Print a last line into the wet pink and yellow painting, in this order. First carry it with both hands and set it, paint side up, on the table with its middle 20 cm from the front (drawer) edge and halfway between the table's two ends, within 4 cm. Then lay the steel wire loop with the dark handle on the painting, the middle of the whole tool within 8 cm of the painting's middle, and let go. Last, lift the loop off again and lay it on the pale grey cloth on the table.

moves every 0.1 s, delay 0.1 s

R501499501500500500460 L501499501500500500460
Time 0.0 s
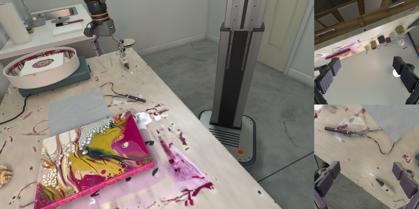C538 R444574435500600500407500537106e465477502 L617573347428550452535466413106e700508434

R491496498498503501460e499497499 L493500500497503500460
R476491494495508502460e500498500 L482502500493507499460
R462487490492512503460e503508502 L470504499489511498460
R455485489490515503460e505521505 L462505498487514497460
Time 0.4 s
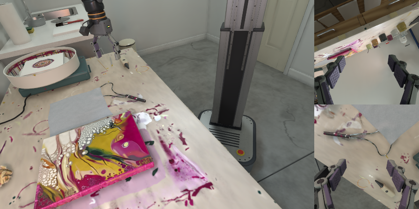C538 R440572433499600497409500542079e465477502 L613573347426548453530462413084e698512435

R455487489489516502472 L459505498486515497467
R457488490489517501500 L458505498486516498500
R461490490489516500500 L458506498486516498500
R464491490489516500500 L458506498486516497500
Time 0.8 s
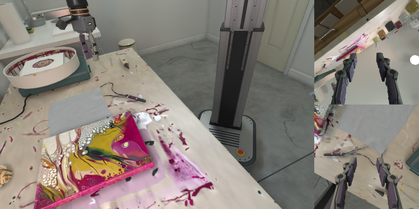C538 R424568428496599484419506558044e467485503 L598576345420544459513446417043e682529439

R469494489488516498500 L459505498485516497500
R473496488488516497500 L459505499485516497500
R478499486488515495500 L459505499485516498500
R482501483488514494500 L459505499486516498500
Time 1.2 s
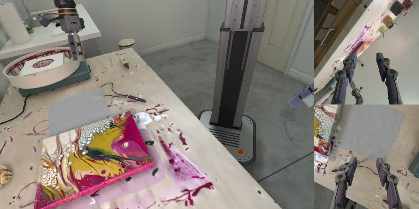C538 R413566424496596472432518571044e469495500 L583578344414540468495432427044e665539436

R487504478488513492500 L459505498486516497500
R493505473488512490500 L459505497486516497500
R500506467488511489500 L459506498485516497500
R505506462488510488500 L459506498485516497500
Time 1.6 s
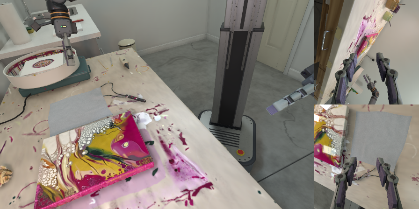C538 R409568416502591459447536577044e471504491 L568580342411539478480421442044e649543431

R512505456488508487500 L460505498485516497500
R517503452489505486500 L460505498486516497500
R522501448489503486500 L460505498486516497500
R525498447490502487500 L460506498486516497500
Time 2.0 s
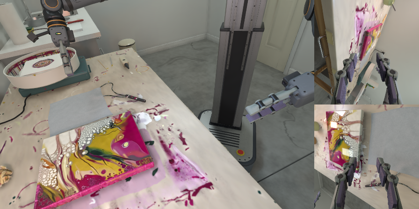C538 R413570401513584447461554575044e473509477 L554583341409539489467413462044e636542423

R526495451491501489500 L462505498486514498500
R524493459493500491500 L467504499488513498500
R518494472495499493500 L477502500491509498500
R511495486
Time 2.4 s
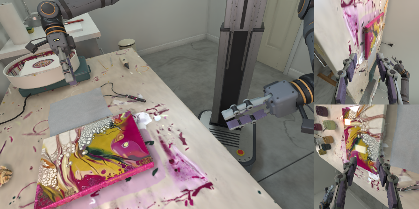C538 R421569384524576439470565570044e475510464 L540585339409541498460410483044e624539413

hold
hold
hold
hold
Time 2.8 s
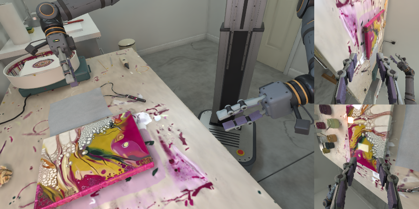C538 R423568382526574438471567568044e475509461 L538585339409542499458410486044e622537411

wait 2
R503497501
R504497502 L502498501
hold
R503498502
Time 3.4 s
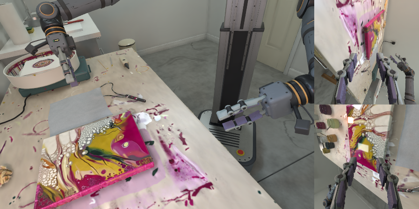C538 R423568382526574438471567568044e475510461 L538585339409542499458410486044e622537411

hold
hold
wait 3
Re499504500 Le499504499
hold
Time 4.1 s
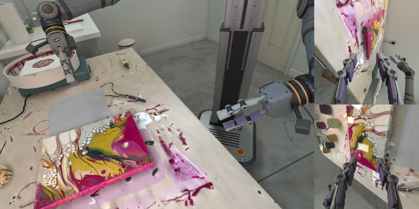C538 R423568382526574438471567568044e475510462 L538585339409542499458410486044e622537411

R502498501e499510503 L501498501e500511501
Re498511503 Le500512501
Re498514504 Le500516502
R502497501e498514504 Le500516501
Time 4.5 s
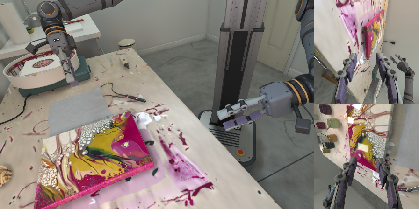C538 R423568382526574438471567568044e475513464 L538585339409542499458410486044e622541412

Re498515504 Le500518501
Re497516504 L501498500e500519501
Re497517504 Le500521501
Re497518503 Le500523501
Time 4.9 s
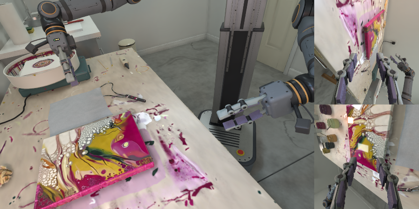C538 R423568382526574438471567569044e474518466 L539585339410543499458410486044e622547414

Re496519503 Le499524500
Re496519503 Le499525500
Re496519502 Le499525499
Re496519502 Le499525499
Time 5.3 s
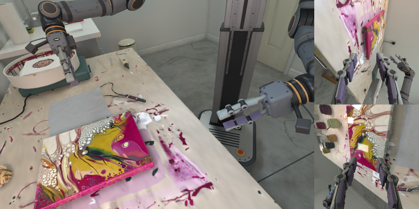C538 R423568382526574438471567569044e473525468 L539585339410543499458410486044e622556415

Re496519501 Le498525498
Re496519500 Le498525497
Re496519499 Le498525497
Re496519499 Le497524496
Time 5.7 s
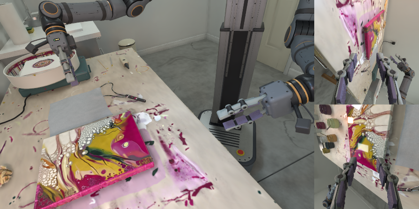C538 R423568382526574438471567569044e471532470 L539585339410543499458410486044e622565415

Re496519498 Le497524496
Re496519497 Le497524495
Re496519496 Le497524495
Re496519496 Le497524494
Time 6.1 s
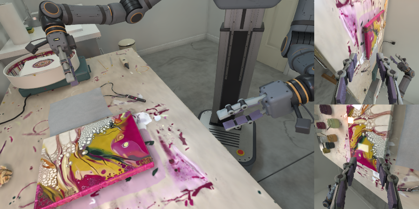C538 R423568382526574438471567569044e470538470 L538585339409542499458410486044e621574414

Re497519495 Le496523493
Re497519494 Le496523493
R502499500e497518494 Le496523493
Re497518493 Le496522492
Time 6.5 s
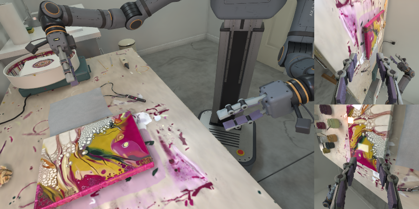C538 R423568382526574438471567568044e468545470 L538585339409542499458410486044e620582412

Re497517493 Le496521492
Re497517492 Le496520492
Re498515492 Le496518492
Re498512493 Le497515493
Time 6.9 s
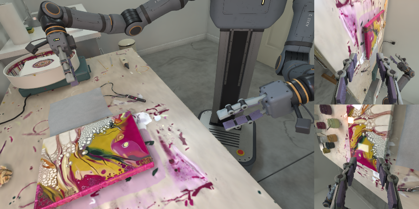C538 R423568382526574438471567568044e467551468 L539585339409542499458410486044e619590410

Re499510494 L501500501e497512494
Re499508494 Le498510495
R502500501e499507494 Le498508495
Re500506495
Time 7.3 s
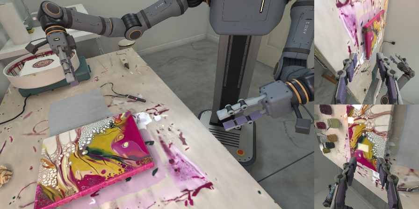C538 R423568382526574438471567568044e467555466 L539585339409542499458410486044e618595408

hold
hold
hold
hold
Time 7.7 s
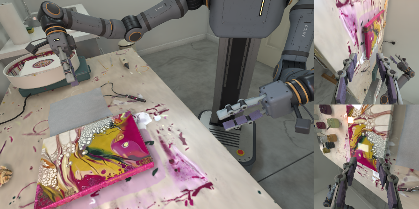C538 R423568382526574438471567568044e467556466 L538585339409542499458410486044e617597407

R503516500494500498500
R504533499488500496500
R505549499483499493500
R504554499480499492500
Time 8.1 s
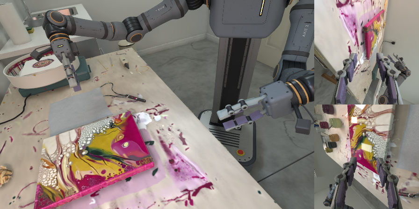C538 R424575381529568433473573563044e467559470 L539585339409542499458410486044e617597407

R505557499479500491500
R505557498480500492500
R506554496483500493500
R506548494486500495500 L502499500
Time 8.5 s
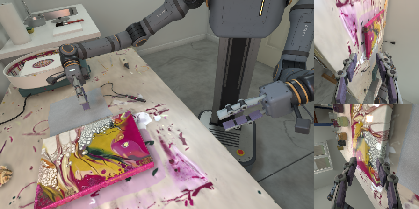C538 R425595381536547420482588543044e470566476 L538585339409542499458410486044e617596407

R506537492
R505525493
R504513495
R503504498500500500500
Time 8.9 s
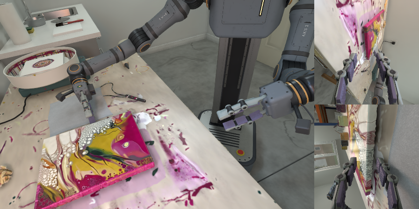C538 R427607378538537415486593535044e473571470 L539585339409542499458410486044e617596407

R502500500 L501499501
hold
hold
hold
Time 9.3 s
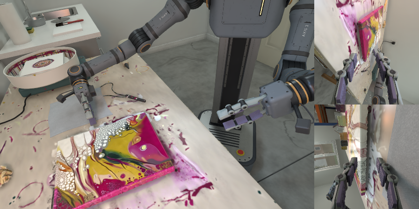C538 R427608378538537415486593534044e474572468 L539585339409542499458410486043e617597407

hold
R503494495500501500500 L489508498500501502500
R505490489 L476517495501502503500
R508490481500502501500 L464526493502503504500
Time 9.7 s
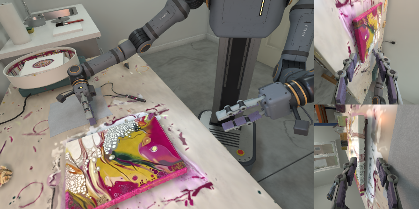C538 R427607377538537415486593535044e474572468 L537586338409541500459410486043e617596407

R509493478500503502500 L459529492502503504500
R509497478499503502500 L457531492501503505500
R508500481499503501500 L459532493501502504500
R507503485 L466530494501501503500
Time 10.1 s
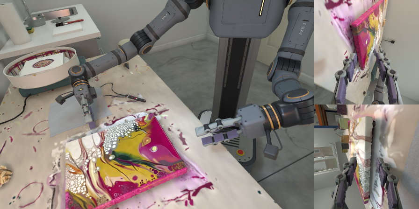C538 R430606370535538414485593535044e475573468 L522597335407536505463408486044e610593405

R506504489 L474527495500500502500
R505504492 L483521496500500501500
R504503494 L490516497
R503501497 L496509499
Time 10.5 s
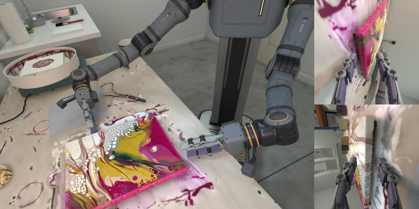C538 R432608365534537414486593535044e476575465 L513606333406534506465407486044e605588401

hold
hold
hold
L501500500
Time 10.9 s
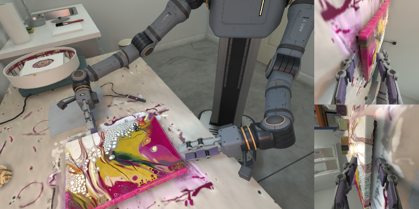C538 R432608365534537414486593535044e477575464 L512608332406534506465407486043e605587400

R502499499 L500500500
R503499495 L495500498
R505499490 L490499496
R506499487 L487499496
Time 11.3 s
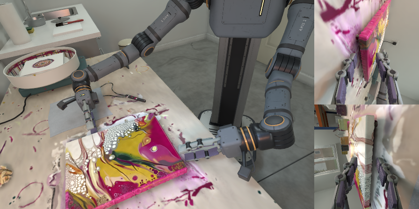C538 R432608364534537414486593535044e477575463 L511608332406534506465407486043e605587400

R506499487 L488499496
R505499490 L491499498
R504499494 L494498498
R503498497 L497498499
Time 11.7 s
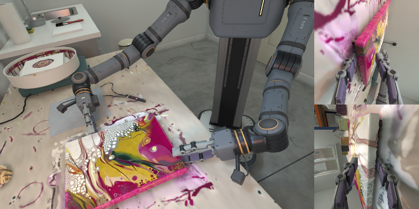C538 R434608360534537414486593535044e478575460 L507608330406534506465407486043e602583397

hold
R502499499
R502499499500500501460 L500500501500500501460
R502499499500500500460 L500500501500500501460
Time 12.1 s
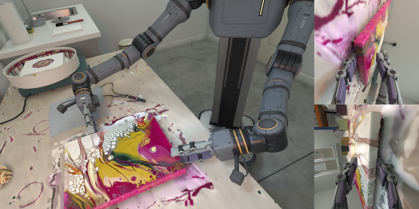C538 R434608359534538414486593535044e478575459 L506608330406534506465407486043e602582396

R502499500500500500460 L500500501500500501460
R502498500499500500464
L501498501500500500463
hold
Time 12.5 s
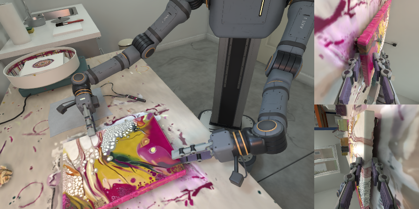C538 R434609359533537413487593535020e478575459 L506609329406534506465407486020e602582396

hold
hold
R503497501 L500496502
R503492501 L500490502
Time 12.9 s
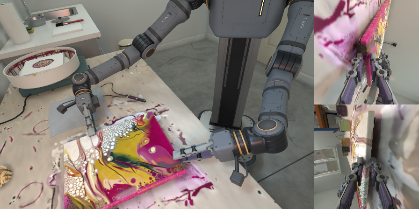C538 R434608359533537413487593535014e478575460 L507608329406534506465407486012e602582396

R503486501 L500485502
R503486501 L500486502
R503490501
hold
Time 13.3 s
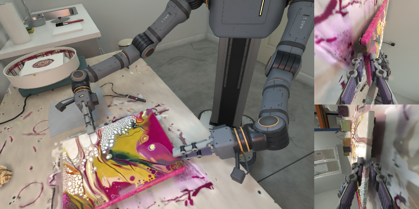C538 R434605359533537413488593535014e478575461 L506605330406534505466407486013e602583397

hold
hold
R508485503 L505485503
R513473506500499502500 L510473506
R524469513500500502500 L521469511499502499500
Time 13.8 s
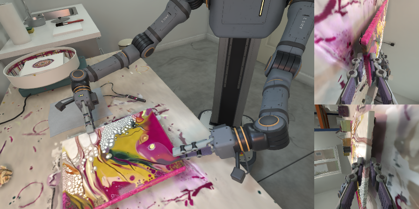C538 R434604359533537413488593535014e478575462 L507604330406533505466407485013e602583397

R535475520500501503500 L530475515499503500500
R544486525499501503500 L537485518499504500500
R547496526499501503500 L540494518500505500500
R544509524500500502500 L537507517500504500500
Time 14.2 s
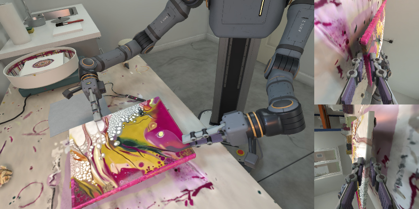C538 R443596365529537412489593536013e476577480 L515596334406534507466407487013e605589402

R537521520 L531519515500503500500
R526529513 L520528511500502500500
R516531508 L511530506
R509526504 L504526503
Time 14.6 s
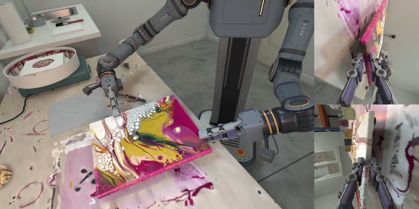C538 R455602373527537411491593536013e476573496 L526601339406534510465407488013e613595407

R505519502500497503517 L501519502500501500518
R504510501 L500510502
R503504500500498502500
hold
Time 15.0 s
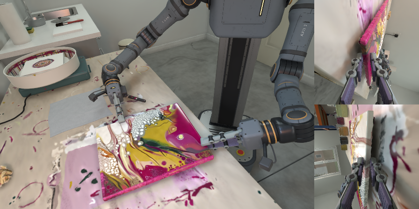C538 R457610373528537411489593535014e479578496 L528610340406533511465407489019e614596408

hold
hold
hold
hold
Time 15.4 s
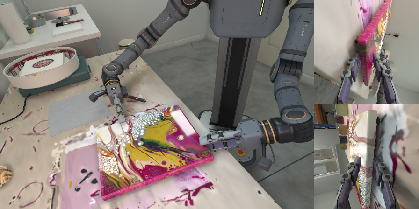C538 R457610373529537412488593535030e480578495 L527610340407534511465407489030e614596408

hold
hold
R500499501
R499499501
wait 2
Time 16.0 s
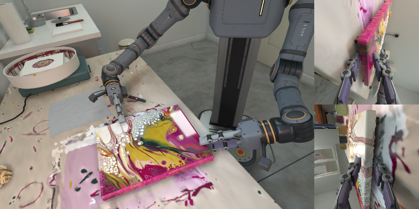C538 R457610373529537412488593535030e480578495 L527609340407534511465407489030e614596408

hold
hold
R498497511 L511498499
R496494520 L520495497
R495484525 L526485496
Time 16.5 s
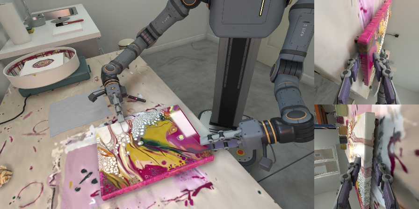C538 R456610375528537412488593535030e479578495 L529609340407534511465407488030e614596408

R497476521 L523477497
R499479513 L514480499
R500489506 L507489500
L502496500
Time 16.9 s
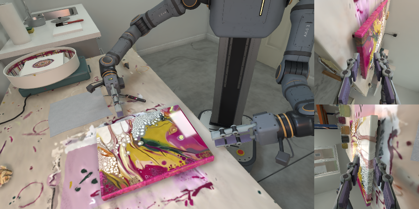C538 R454604381528538412488593536031e473564503 L536603339407534511465407488031e620597407

hold
hold
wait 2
R502498502
hold
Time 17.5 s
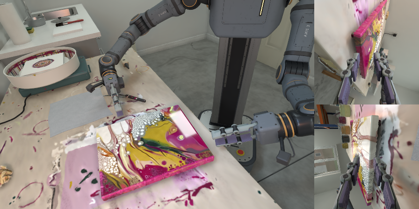C538 R454604381529537412488593535031e472563503 L536603339407534511465407488031e620597407

hold
R502498501
hold
hold
R502497501 L501498500
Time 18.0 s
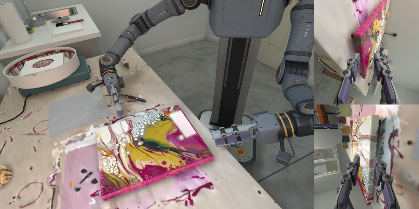C538 R454603382528537412488593535031e472562503 L536603339407534511465407488031e620597407

R501493501 L501494501
R501487502e499489500 L501488501e499490499
R501480502e500482500 L501480501e499481499
R502473502e500476500 L501474500e499474499
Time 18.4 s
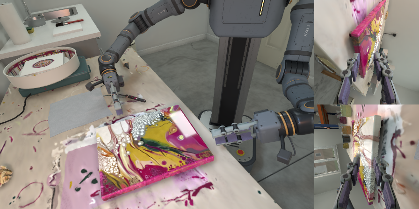C538 R454601381528537412488593535031e472560504 L535601339407534511465407488031e620596407

R502468501e498470500 L502469501e499473498
R502468501e498469500 L502469500e499474498
R502470501e498471500 L501470500e499474499
R501474501e501477500 L501474500e499474499
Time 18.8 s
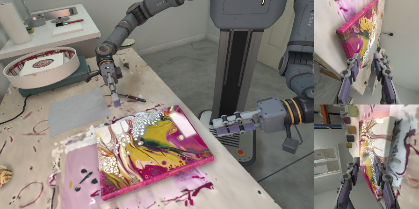C538 R455591382528538412488593536031e471550504 L536591339407534511465407488031e620588407

R501474501e501477499 L501475501e499474500
R501473501e501477500 L501474501e499474500
R502473502e501476500 L501474501e499474500
R502473502e501476500 L501473501e499474499
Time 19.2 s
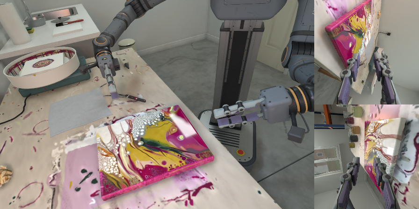C538 R454582381528537412488593535031e471541504 L535582339407534511465407488031e620579407

R502473502e500476500 L501473501e499474499
R501474501e501478499 L502475501e500474499
R501474501e501478499 L502475500e500474499
R501474501e501478499 L502475500e500474499
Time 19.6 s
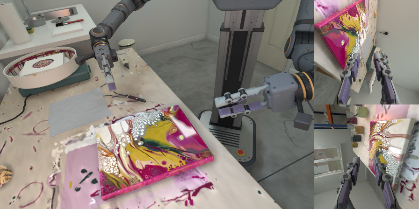C538 R454573382528537412488593535031e471532504 L535573339407534511465407488031e619570407

R502473501e500476500 L501474500e499474499
R502473501e500476500 L501474501e499474499
R502473502e501476500 L501474501e499474499
R501473502e501477499 L501474501e499474499
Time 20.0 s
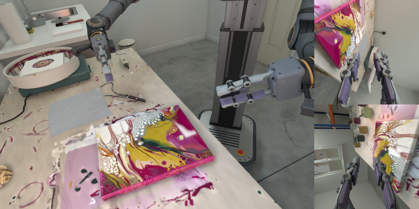C538 R455565381528537412488593535031e471524504 L535564339407534511465407488031e620561407

R501476502e502480499 L501476501e499474499
R502480501e504486498 L502481501e500475500
R502487501e504493498 L502487500e500482500
Le500490499
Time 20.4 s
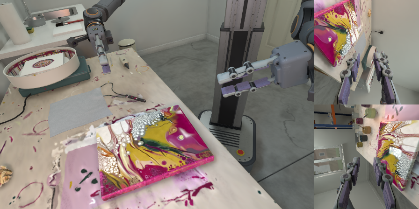C538 R454557382528537412488593535031e471516504 L535557339407534511465407488031e620553407

hold
hold
R500502503504503501505
R499507505509507501500 L501498501
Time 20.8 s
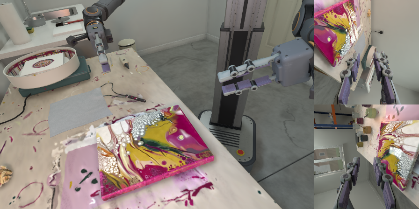C538 R454557381528538412488593536031e472515504 L536556339407534511465407488031e620550407

R498514507514510502500
R497518508517512502500
R496519509518514502500
R495519509519514502500
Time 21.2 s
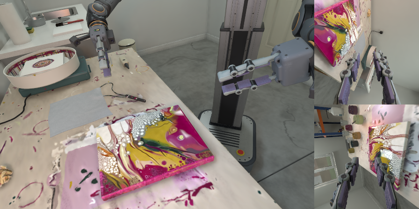C538 R453562383517552417491585552036e470511505 L536556339407534511465407488031e620550407

R495519510519514502500
R494519510519515503500
R494520510520515503500
R495519510520515503500
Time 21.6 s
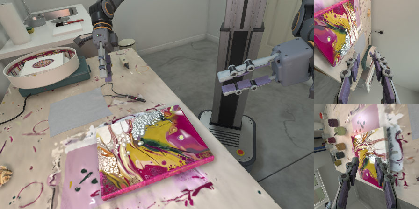C538 R451570386502570429498571570036e471513504 L535556339407534511465407488031e620550407

R497519512520515503500
R500519515519515503500
R505520519519515503500
R509520523520515502500
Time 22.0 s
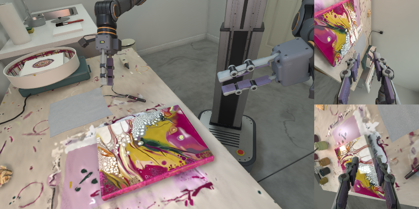C538 R449577390488584447509554584036e477526499 L535556339407534511465407488031e620550407

R513520526520515502500
R515520527520515502500
R516520528520515502500
R516520528520514502500
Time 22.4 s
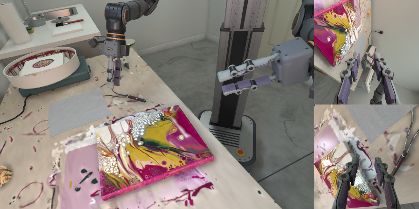C538 R453584398477593471524534591036e484537495 L535556339407534511465407488031e620550407

R517520528520514502500
R517520528520514502500
R517521528520514502500
R516522526519513501500
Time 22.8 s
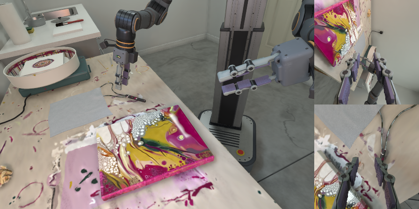C538 R457591408471596497539515591036e495547488 L535556339407534511465407488031e620550407

R513526520515510501500
R510527513510506500500
R506520507505503500500
hold
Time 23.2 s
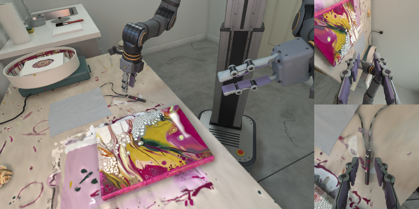C538 R460600415470594516549501587036e505553482 L536556339407534511465407488031e620550407

hold
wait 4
R500500500
hold
hold
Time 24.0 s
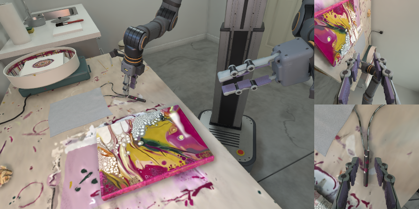C538 R461602415470594517550500587036e506554482 L536556339407534511465407488031e620550407

hold
R497506504
R493514507500501500500
R492519508
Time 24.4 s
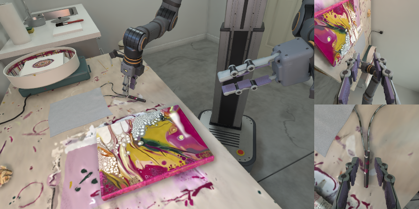C538 R460603415470594517550500587036e506554481 L536556339407534511465407488031e620550407

R495518505
R498514503
R501510501
R501506501
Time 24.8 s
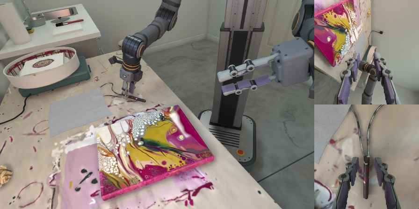C538 R457610417471594517550500586036e506553482 L535556339407534511465407488031e620550407

hold
hold
R501499501500500501464
hold
hold
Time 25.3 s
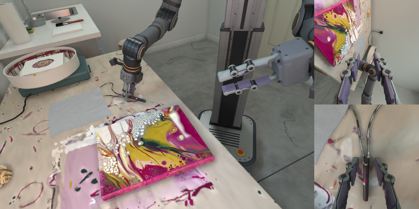C538 R458611417470594517550500586036e506554482 L535556339407534511465407488031e620550407

R501498500
hold
hold
hold
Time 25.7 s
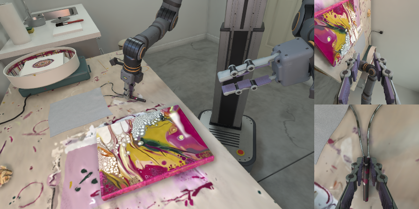C538 R458611417470594517550500586015e507554482 L535556339407534511465407488031e620550407

hold
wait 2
R515498493
R530497484
R547494474
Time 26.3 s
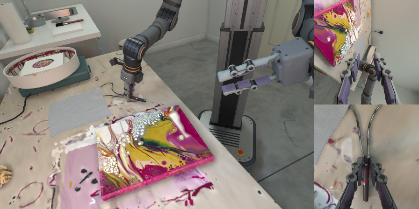C538 R458611416470594517550500586015e507554482 L535556339407534511465407488031e620550407

R553489470500500500500
R545473473500498500500
R530459480500495500500
R516462483500489499500
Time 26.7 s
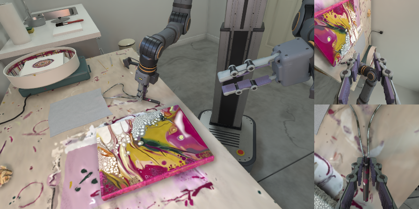C538 R475607408469594517550500587015e522558474 L536556339407534511465407488031e620550407

R509476482500483499500
R506490480500478500500
R506495478500476500500
R506497478500476500500
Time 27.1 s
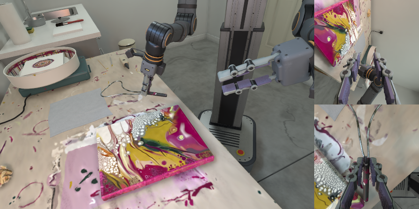C538 R480598401468594511534500594015e527559469 L535556339407534511465407488031e620550407

R506497478500476500500
R506498479500476500500
R506498479499476500500
R507498479499476500500
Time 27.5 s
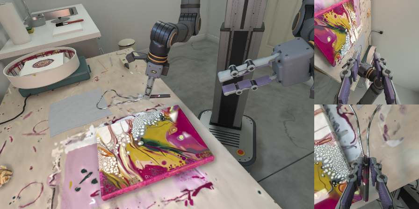C538 R482597393466594502505500600015e531559467 L536556339407534511465407488031e620550407

R507498478499477500500
R507497478500477500500
R506497478500477500500
R506497479500476500500
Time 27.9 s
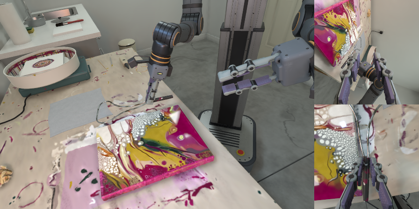C538 R484597386467594492477500597015e533558465 L536556339407534511465407488031e620551407

R507498479499476500500
R507498479499476500500
R507497479499476500500
R507497479500476500500
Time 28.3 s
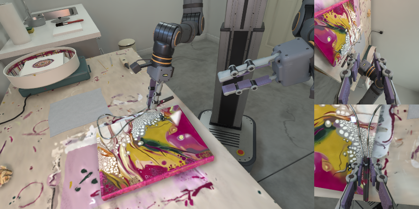C538 R487596378470594483450500586015e534558462 L536556339407534511465407488031e620551407

R507498479500476500500
R507498478500477500500
R507497479499477500500
R507499480499477500500
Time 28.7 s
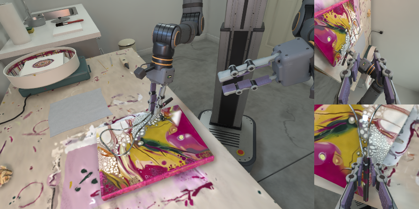C538 R489596370476594475427499568015e533557459 L536556339407534511465407488031e620551407

R506503482499479500500
R504512487500485500500
R503518493500491500500
R501518498
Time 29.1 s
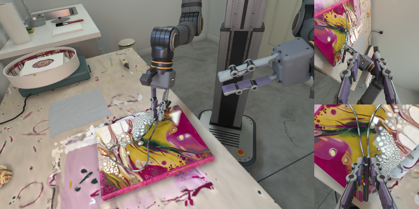C538 R492598364483594470412500548015e531556456 L536556339407534511465407488031e620551407

R501514500499499500523
R501507501
hold
hold
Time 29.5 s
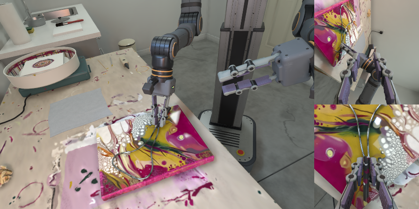C538 R492603363484594469411500545018e530556456 L536556339407534511465407488031e620551407

R500499501
hold
hold
hold
R501486501
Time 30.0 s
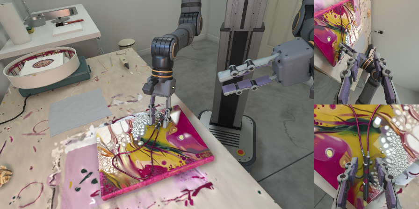C538 R492603363484594469411500545038e530556456 L536556339407534511465407488031e620551407

R502473502500500500497
R504467505500500500497
R505471509
R504481508
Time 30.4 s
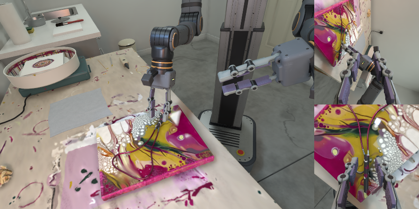C538 R492595364484594469411500545035e531556456 L536556339407534511465407488031e620551407

hold
hold
hold
hold
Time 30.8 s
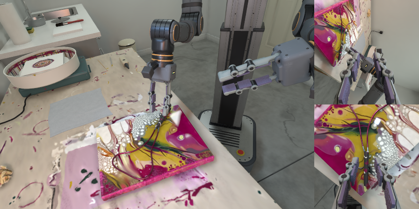C538 R493592365484594469411500545035e531556457 L536556339407534511465407488031e620551407

R501499501
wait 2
R500510499500499500500
R499520497
R498526497
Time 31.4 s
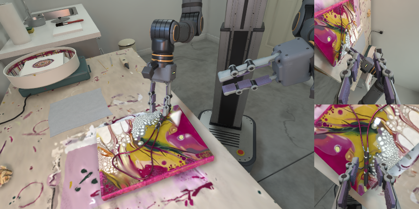C538 R493593365484594469411500545035e531556457 L536556339407534511465407488031e620551407

R498524497
R499518499
R500513500
R501507501
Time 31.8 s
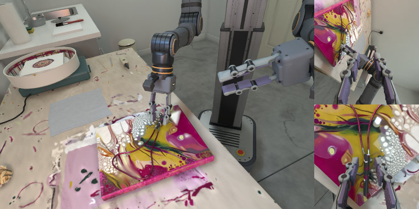C538 R492602363485594470410500545035e531556457 L536556339407534511465407488031e620551407

hold
hold
R500499501500500500465
hold
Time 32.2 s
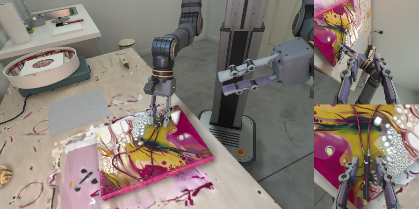C538 R492604364485594469410500545035e531556457 L536556339407534511465407488031e620551407

hold
hold
hold
hold
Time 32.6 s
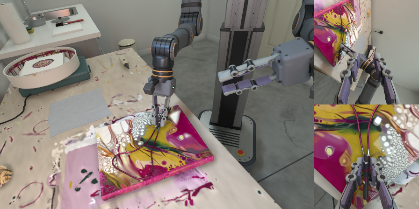C538 R492604364485594469410500545015e531556457 L536556339407534511465407488031e620551407

hold
hold
R497486504
R491475508500499500500
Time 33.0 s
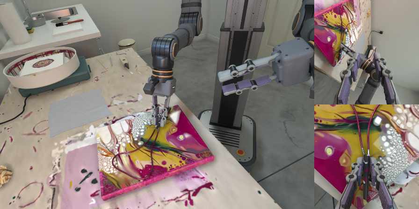C538 R492604364485594469410500545015e531556457 L536556339407534511465407488031e620551407

R477475520
R463485531500498500500
R453495539
R448500541500498500500
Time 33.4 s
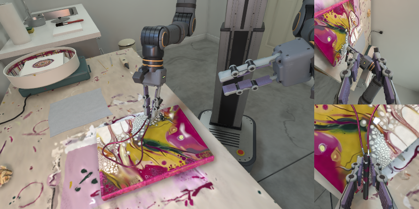C538 R483597370485594469410500543015e524557461 L536556339407534511465407488031e620551407

R448501541
R449501542500498500500
R449501542
R449501542500498500500
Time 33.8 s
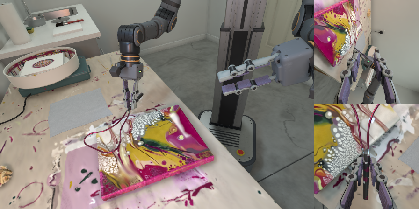C538 R464598384486594469409500541015e505553475 L535556339407534511465407488031e620551407

R449501542
R449501541500498500500
R449501541
R450501541500498501500
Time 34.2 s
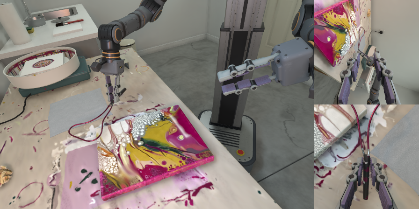C538 R446599397487594469408501539015e489543488 L535556339407534511465407488031e620550407

R450500541
R450500542500498501500
R449500542
R450502541
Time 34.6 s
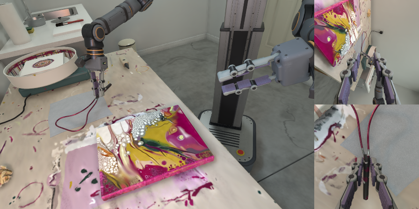C538 R427600410488594468407501537015e480532495 L535556339407534511465407488031e620550407

R455508537500499501500
R463515531
R477521520
R491522510501500501500
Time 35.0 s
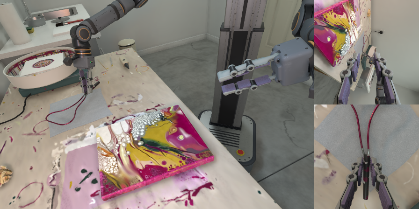C538 R411604422489594467407501535015e476527494 L535556339407534511465407488031e620550407

R500518503
R503513500501500501523
R503507500
R502502500500500500500
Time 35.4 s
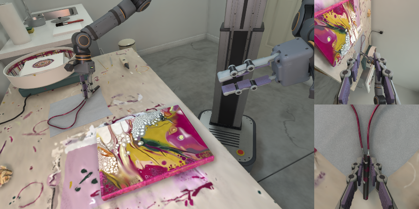C538 R409610423488594468406500535017e477531489 L535556339407534511465407488031e620550407

hold
hold
hold
R501499501
hold
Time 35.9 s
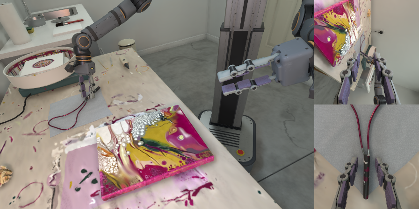C538 R409611423488594468406500535038e478531488 L535556339407534511465407488031e620551407

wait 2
R503482500
R506465498
R514449495
R524446491
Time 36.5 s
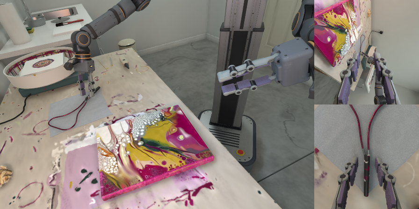C538 R410606423488594468407500536038e477529491 L535556339407534511465407488031e620550407

R529451489
R527461489
R519475493
hold
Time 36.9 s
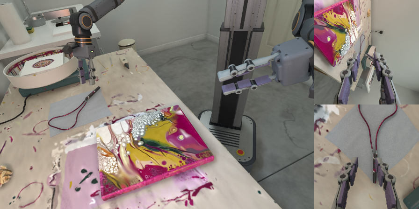C538 R418590420487594468407499536038e471516502 L536556339407534511465407488031e620550407

hold
hold
hold
hold
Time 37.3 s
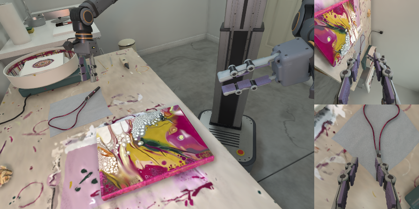C538 R420587419488594468407500536038e470512503 L535556339407534511465407488031e620550407

hold
R502498501
R503498502
hold
hold
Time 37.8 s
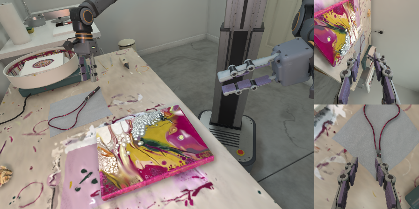C538 R420587419488594468407500535038e470512503 L535556339407534511465407488031e620550407

hold
hold
hold
hold
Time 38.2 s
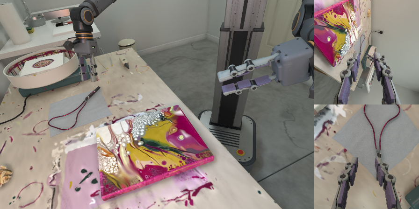C538 R420587419488594468406500535038e470511503 L535556339407534511465407488031e620550407

hold
hold
hold
hold
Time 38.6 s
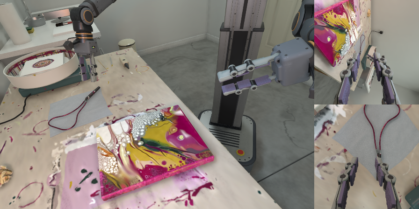C538 R420587419488594468406500535038e470511503 L535556339407534511465407488031e620550407

done
